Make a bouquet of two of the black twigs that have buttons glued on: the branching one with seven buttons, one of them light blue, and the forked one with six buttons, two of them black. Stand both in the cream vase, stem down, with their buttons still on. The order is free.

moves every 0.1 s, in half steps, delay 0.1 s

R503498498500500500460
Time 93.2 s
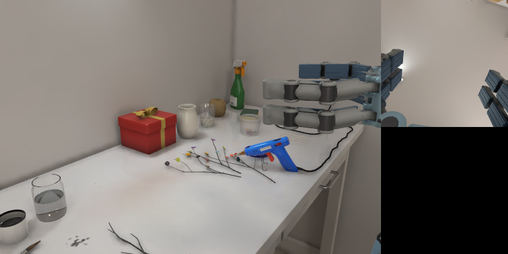C519 R533521349418507557443502418120

R499502503497504499460
R498504513494508497460
R492510530486518492460
R487518549480528489460
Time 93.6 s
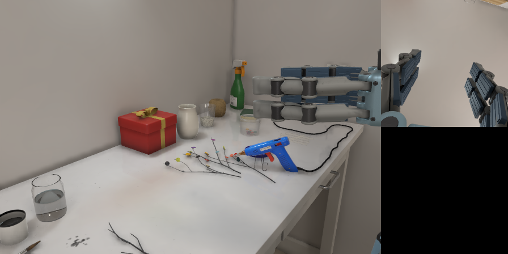C519 R532522352422512562437499422069

R482524564474534487460
R481528574471538487481
R478528578470540488500
R478530578470540488500
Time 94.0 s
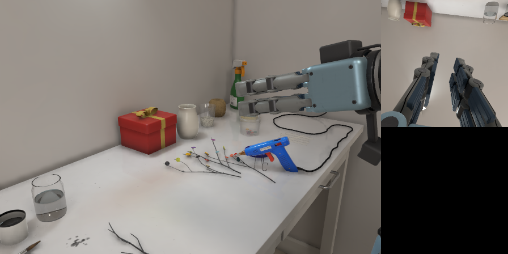C519 R526529370446535577417491446027

R477530576469540491500
R477530576470540492500
R477532576471540494500
R477532576469542495500
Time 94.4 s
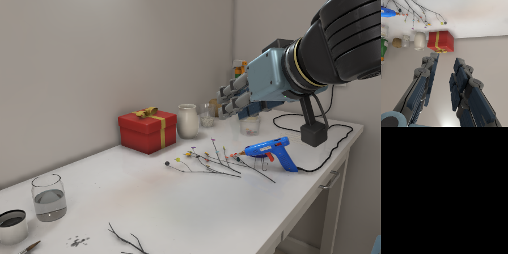C519 R522535385469553579405488471027

R478532573470542497500
R478530573471542498500
R477532572471542498500
R479532571470542501500
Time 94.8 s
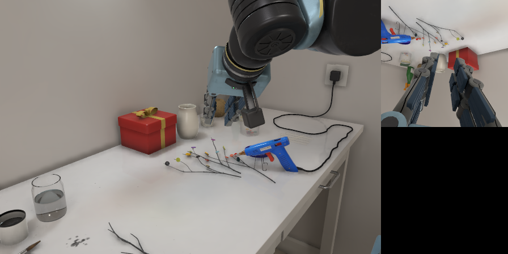C519 R517542400494570571401487504027

R478532569472542503500
R480532568473542502500
R477532567473544502500
R478532564474544504500
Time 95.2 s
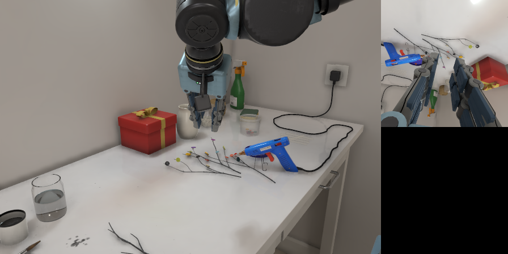C519 R512550415513583554407490537027

R479532563474542504500
R480532561474542506500
R481532558474542506500
R480532556476542507500
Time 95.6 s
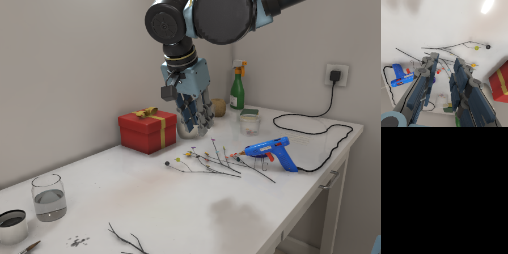C519 R507558430524593527427499568027

R480532556476544507500
R481532555475544508500
R482532552476542510500
R483532550477542509500
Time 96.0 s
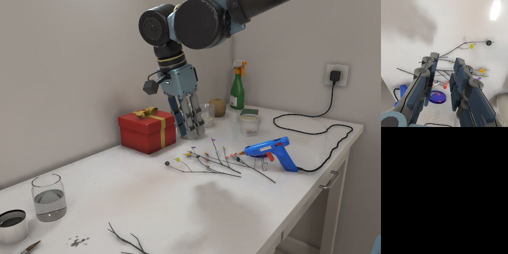C519 R503566441522597502452510587027

R483532545477542509500
R484532544478540510500
R488524535482534508500
R491516524488524507500
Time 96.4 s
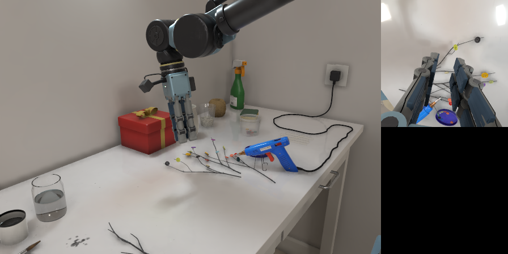C519 R500572449515597483474520594027

R495508512493512504500
hold
hold
hold
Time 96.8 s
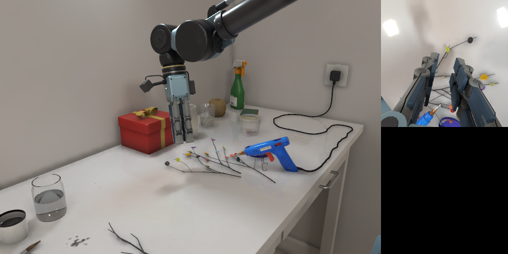C519 R499573451512597479479523595027

hold
R502496499
R502494496
hold
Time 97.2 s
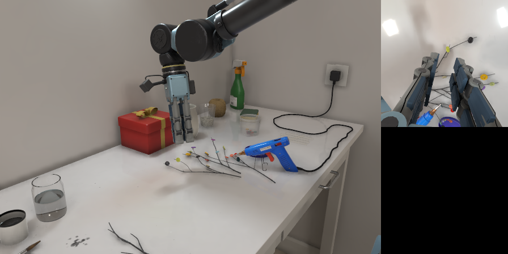C519 R499573451512597480478523595027

hold
R503500501
R509514499
R513528499
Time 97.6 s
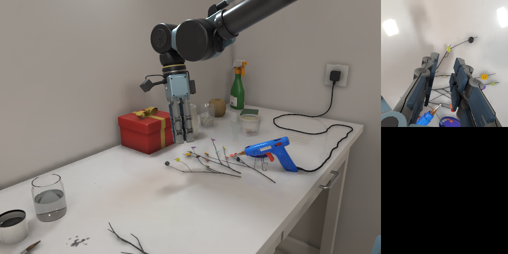C519 R500574451512597480478523595027

R518544499
R521552497500498500500
R518548494
R510540494
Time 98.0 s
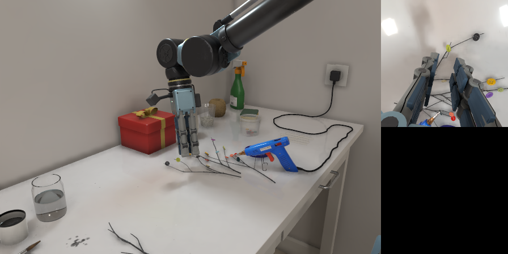C519 R503585450512597479478523595027

R506530494
R503520494
hold
R502500499
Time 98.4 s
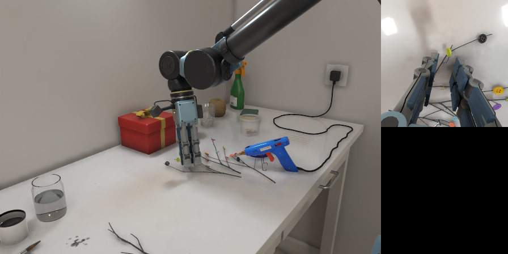C519 R504590449513597480478523595027

hold
hold
R501498497500500500473
hold
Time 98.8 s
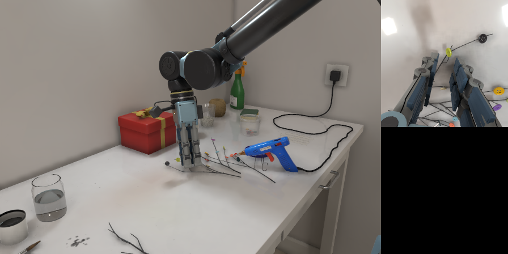C519 R504590450513597480478523595024

hold
hold
hold
R502496499
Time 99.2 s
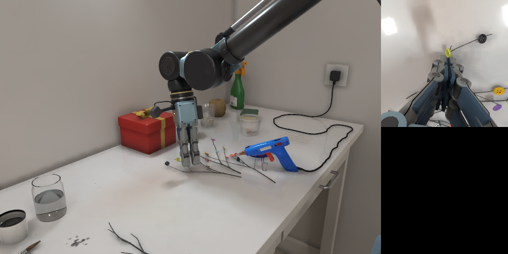C519 R504590449513597479478523595000

hold
hold
hold
R502484499
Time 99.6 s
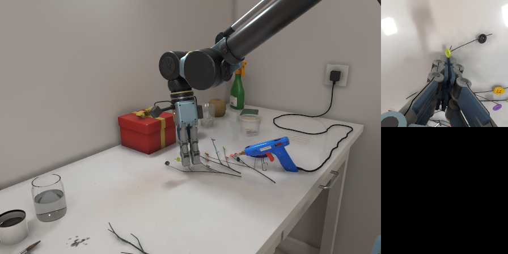C519 R504590449513597479478523595000

R501466502501500502500
R505440509503500505500
R510420517503498510500
R517410532505496516500
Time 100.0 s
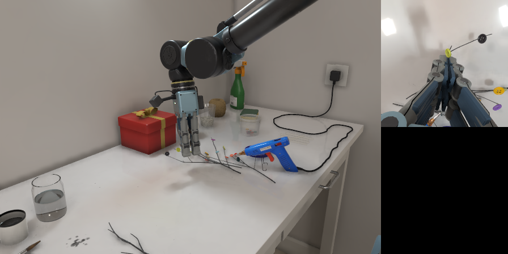C519 R505579451509598481476521595000

R523408547507496519500
R529412562506496522500
R534420573507496524500
R537432583507496524500
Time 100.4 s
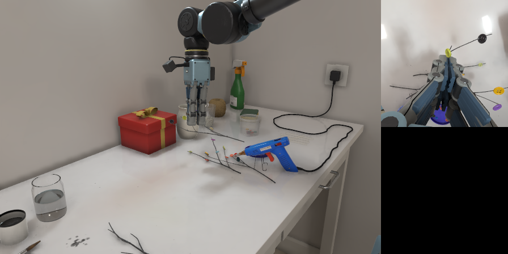C519 R510561464495599484471513595000

R540440588508498521500
R541450594508498521500
R542458598508496521500
R543466600508496518500
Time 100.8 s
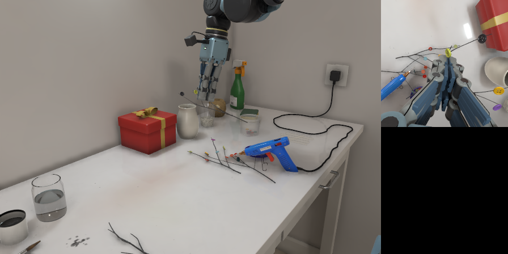C519 R518550483480597488467505594000

R541472597506498515500
R533480576505498513500
R523488551
R513494525502500503500
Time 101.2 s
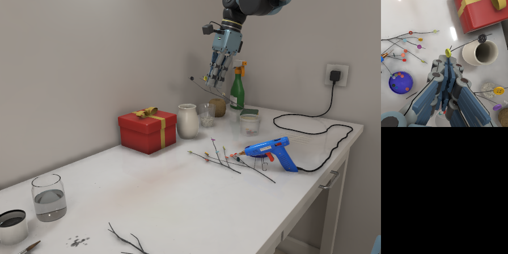C519 R525546499471595491465499594000

hold
hold
hold
R497488502503500505500
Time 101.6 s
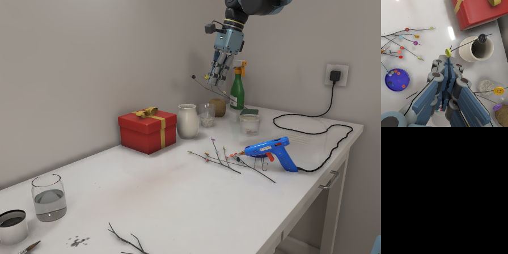C519 R525546500470595491465498594000

R488476507505498513500
R478460510507496524500
R473448514508494533500
R473444514510494536500
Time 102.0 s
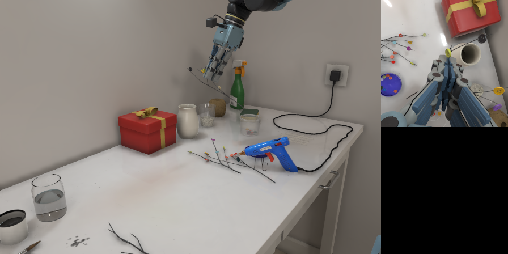C519 R521539502457590494464489592000

R475446513511496538500
R479452512511496538500
R484456512511494538500
R488462512511494538500
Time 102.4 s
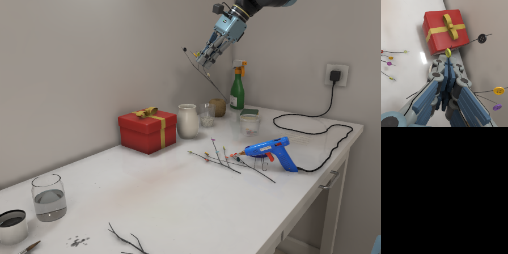C519 R515529505435576498465472590000

R489468509511494538500
R493476509511494538500
R497480506510494536500
R502486508510494536500
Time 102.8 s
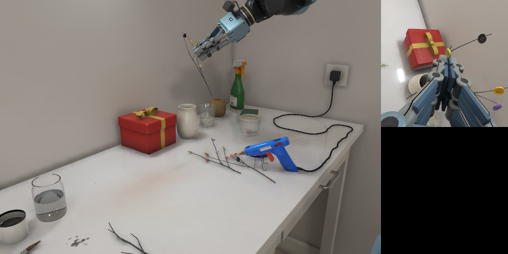C519 R513524507417556500471457585000

R504492507510494536500
R502500508510494536500
R500506507510494536500
R490518511508496530500
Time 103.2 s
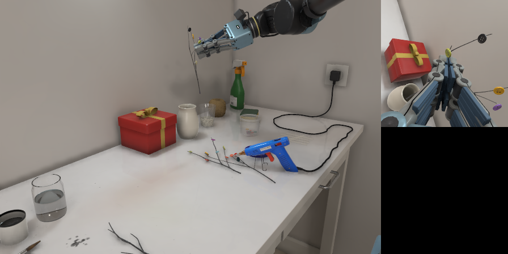C519 R513524509405532499480444581000

R480530514505498520500
R481540511502498511500
R488546507
R496550500
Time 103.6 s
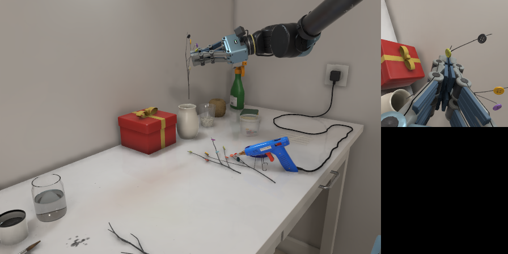C519 R509533512402522498485441579000

R501554497502500499500
R505560497
R505566497
R503566498
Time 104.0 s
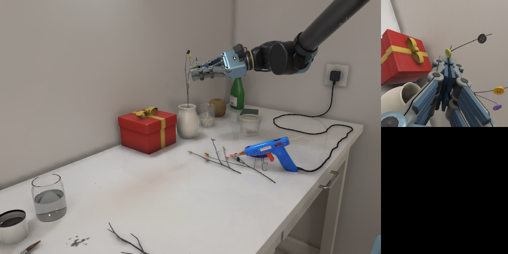C519 R510545511402522499486440579000

R503564498
R503554498
R504540495
R503526498
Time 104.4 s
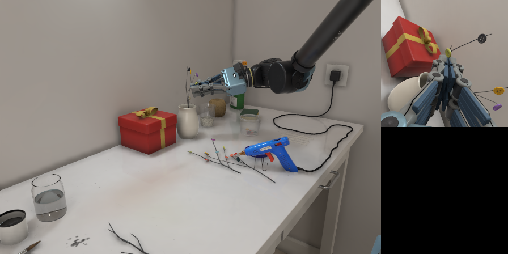C519 R510557511402522499485440579000

R503516498
hold
hold
hold
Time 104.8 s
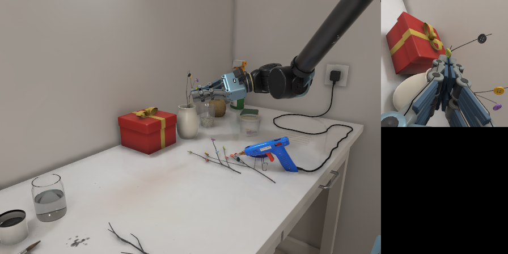C519 R510560511403522499485440579000

R502498499500500500520
hold
hold
hold
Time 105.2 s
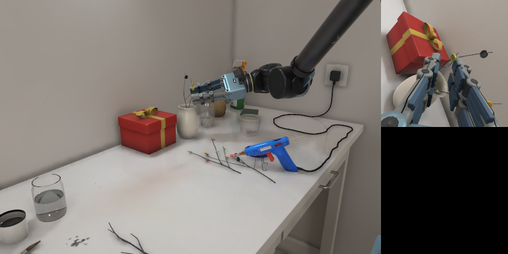C519 R510560511403523499485440579026

hold
hold
R506494499
R516492500
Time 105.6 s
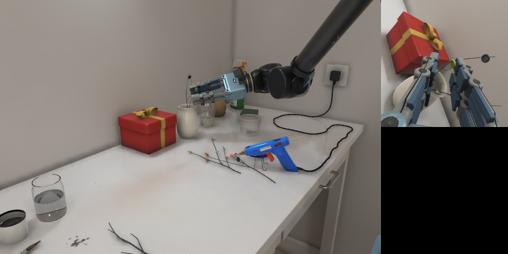C519 R510560511403523499485440579026

R531488501
R547482500
R555478498495504496500
R557480494489512493500
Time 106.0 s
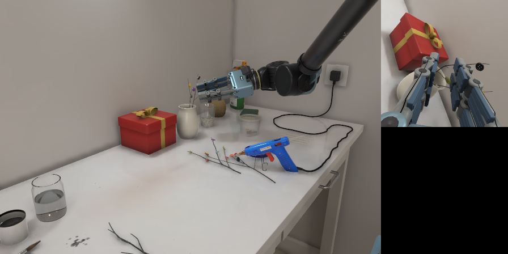C519 R519557511403524499485442580026

R548484490483520487500
R539486487477526481500
R528488481472530477500
R520492479471534475500
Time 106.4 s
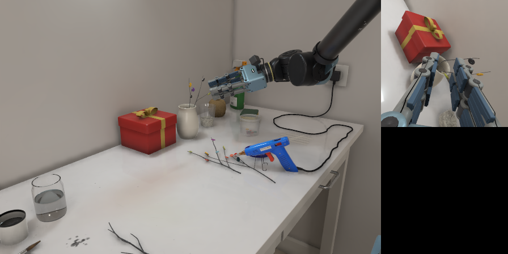C519 R527554508408537511494457590026

R512496477470534473500
R507496473470534473500
R505498469471534475500
R502500468471534475500
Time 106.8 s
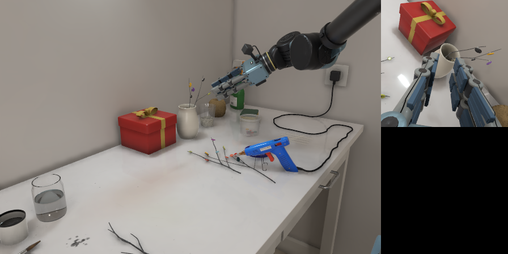C519 R529554503421557523511477597026

R500502468470534476500
R498502464470534476500
R495504464470534476500
R492506463469532474500
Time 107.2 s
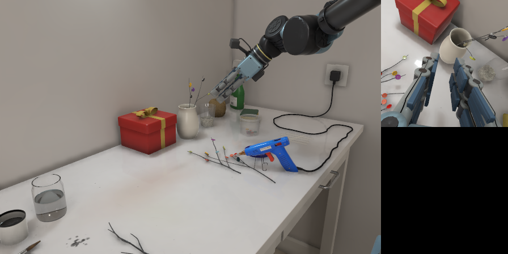C519 R528556495442578525535496593026

R492508463469532474500
R492510463469534474500
R492510463470534476500
R490512464470532476500
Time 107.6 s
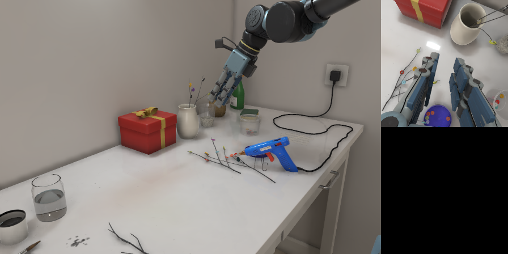C519 R526558488461590519555506583026

R490514464469532474500
R490516464469534474500
R491516466469534474500
R492518470469532474500
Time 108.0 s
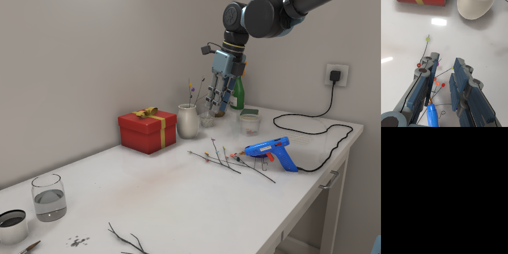C519 R524562480485599504578510562026

R493520472469532474500
R495522475470534476500
R496522477468534477500
R498524480467532475500
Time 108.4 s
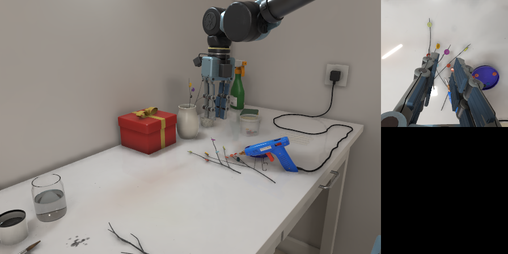C519 R523566476499599487590506542026

R498522485472528480500
R499516491479522484500
R501508495488512491500
R502502499494504497500
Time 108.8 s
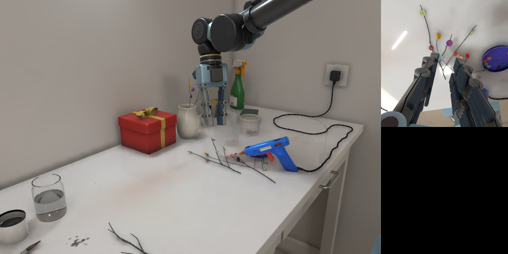C519 R522570473508595471596500527026

hold
hold
hold
R503514494
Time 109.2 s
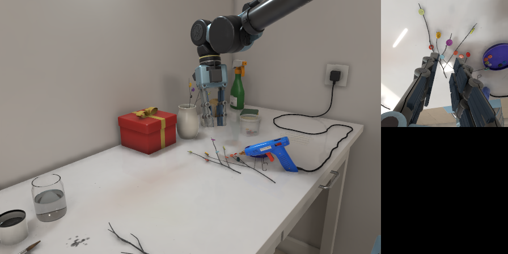C519 R523570474508595470596500527026

R503530489
R503546485500498500500
R504552484
R504548484
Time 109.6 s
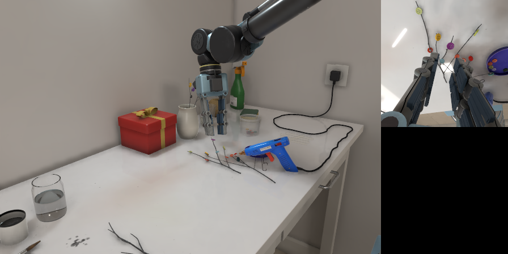C519 R523579471508595470596500527026

R505538485
R506528490
R505518492
R502508496
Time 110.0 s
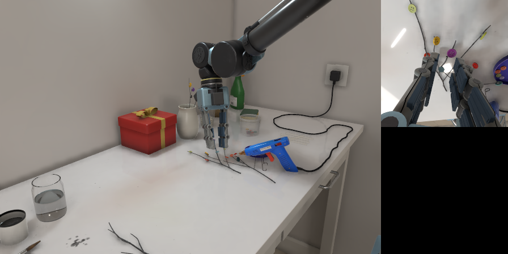C519 R524586469508595470596500527026

R501500497
hold
hold
R502496499500500500474
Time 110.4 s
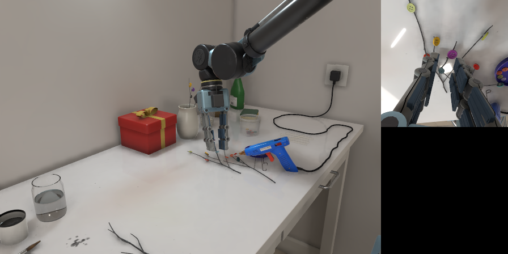C519 R524587468508595470596500527026

hold
hold
hold
hold
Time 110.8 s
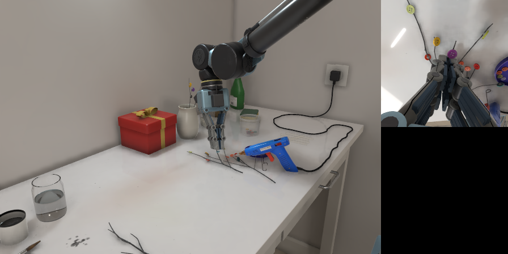C519 R524587468509595470596500527002

hold
R492498498
R482496497
R469492495
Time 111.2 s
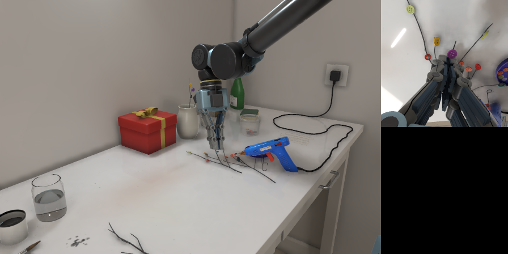C519 R522586468509595470596500527002

R462486495
R463472496
R473454497504502502500
R492436502512506505500
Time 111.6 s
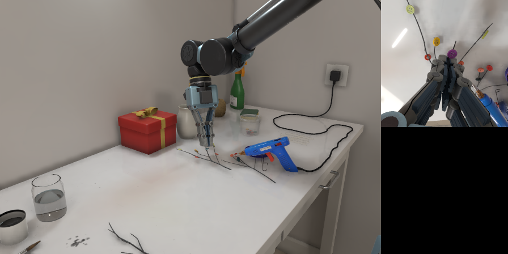C519 R514581468509595471596500527001

R510424506520508507500
R525420511527512507500
R532422516533514508500
R537426520536514509500
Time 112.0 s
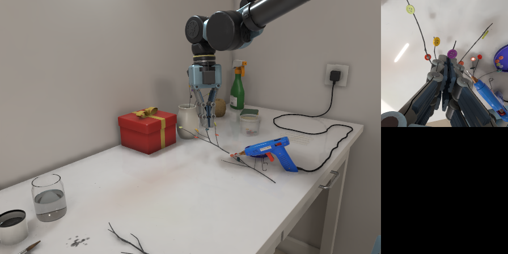C519 R518565470502599488598500519001

R540432521537516508500
R542438524537516508500
R543442526537516508500
R547446528537516508500
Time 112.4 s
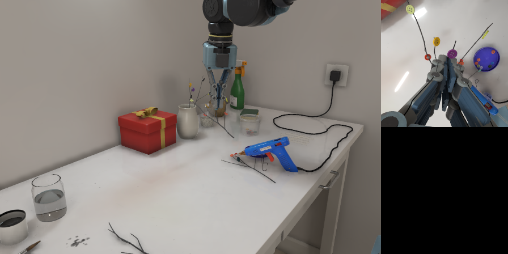C519 R526552475497599514600502508001

R550452529537516508500
R552460532537514508500
R552464537537514508500
R553470538536516509500
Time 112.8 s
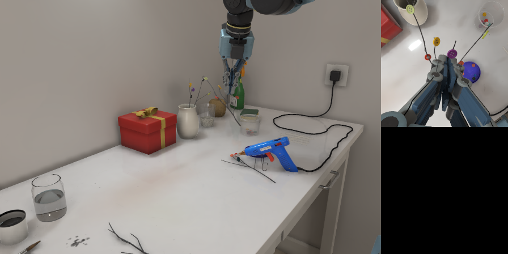C519 R536544482494592540600507499001

R550476538535514507500
R542484531529512506500
R531488521519508505500
R517494509510504501500
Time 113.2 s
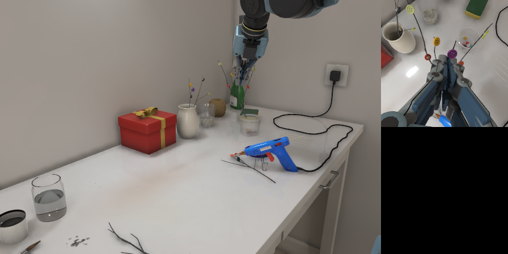C519 R544540489493582557599513493001

hold
R502498499
hold
hold
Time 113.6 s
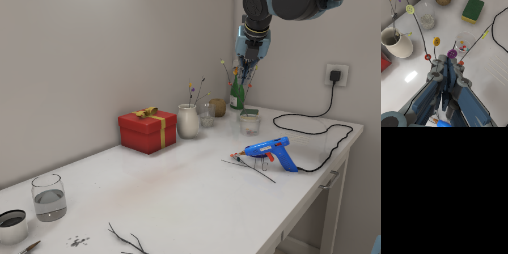C519 R545540489494581558599513492001

hold
R503498501
hold
R503498501
hold
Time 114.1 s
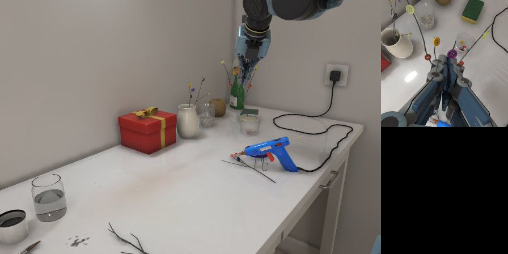C519 R545540490494581558599513492001

hold
hold
R487492501502504503500
R465484504505506504500
R439472511509510504500
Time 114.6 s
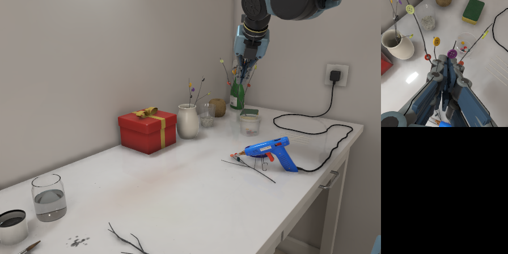C519 R541539490494580560598514490001

R422462518512516505500
R414460527513520506500
R415462536515520510500
R419468548518522510500
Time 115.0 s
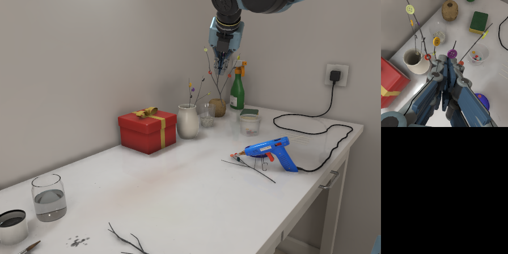C519 R524531496500574567596520478001

R428476554519524509500
R438486560519526509500
R450496562519524509500
R461508560516518507500
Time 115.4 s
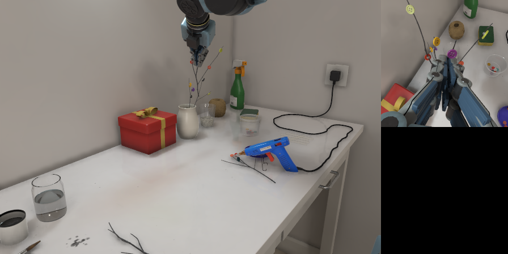C519 R510528509509564576589530465001

R470520552509510504500
R482530536504504502500
R488538519
R494546501
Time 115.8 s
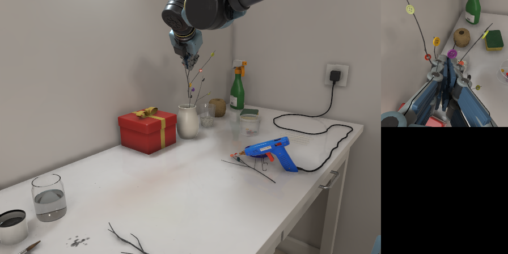C519 R505535517511561579586533462001

R494550490500500500500
R496554481
R494558478
R494558478
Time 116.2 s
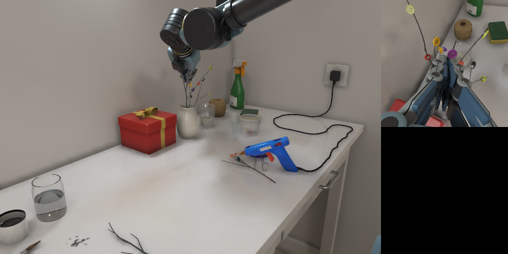C519 R503547514511560579586533462001

R494552478
R496544481
R495534484
R497522490
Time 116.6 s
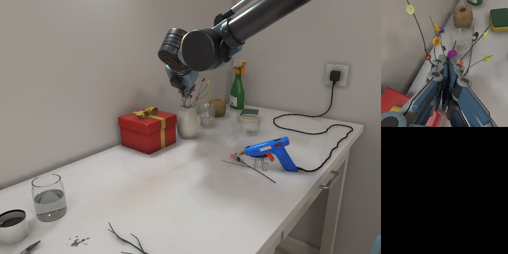C519 R502557511511561579586533462001

R499512494
hold
R501500497
hold
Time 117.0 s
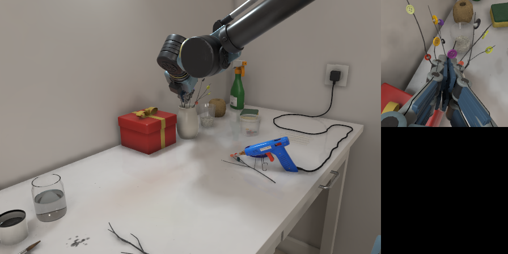C519 R501560510511561578586533462001

hold
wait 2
R502496499500500500520
hold
hold
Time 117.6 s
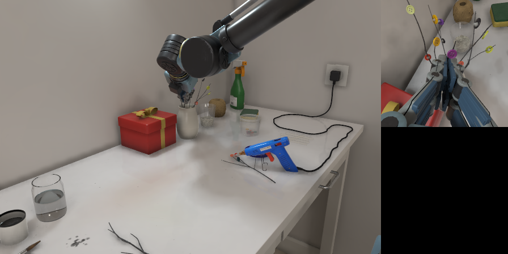C519 R501559510511561578586533462026

hold
hold
hold
R501496495
R501492486
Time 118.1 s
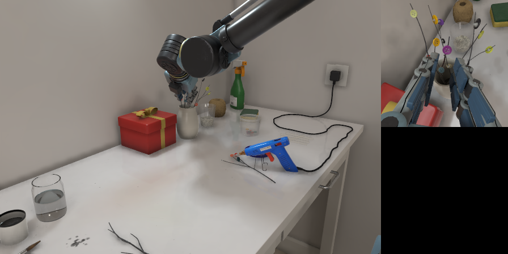C519 R501559509511561578586533462026

R499488470
R495482452
R491474438
R490468427
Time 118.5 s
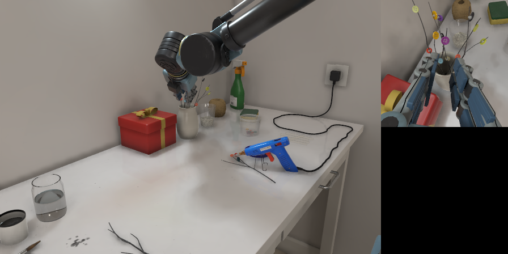C519 R500556501511561579586533462026

R490464420
R489460414
R491462422
R493472441
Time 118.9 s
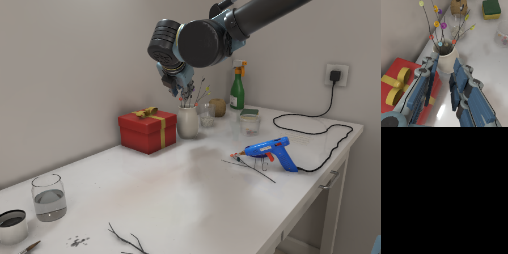C519 R498549484511561579586533462026

R497484467
R499492487
R501496497
hold
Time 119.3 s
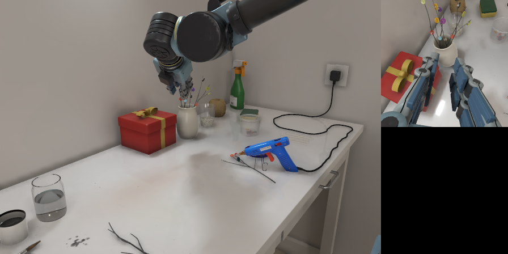C519 R497547479511561579586533462026

hold
hold
hold
hold
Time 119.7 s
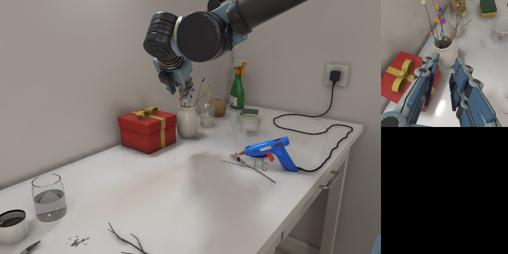C519 R497547479511561578586533462026

hold
hold
hold
hold
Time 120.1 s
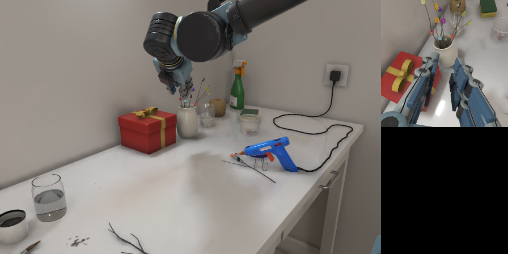C519 R497547479511561579586533462026

done
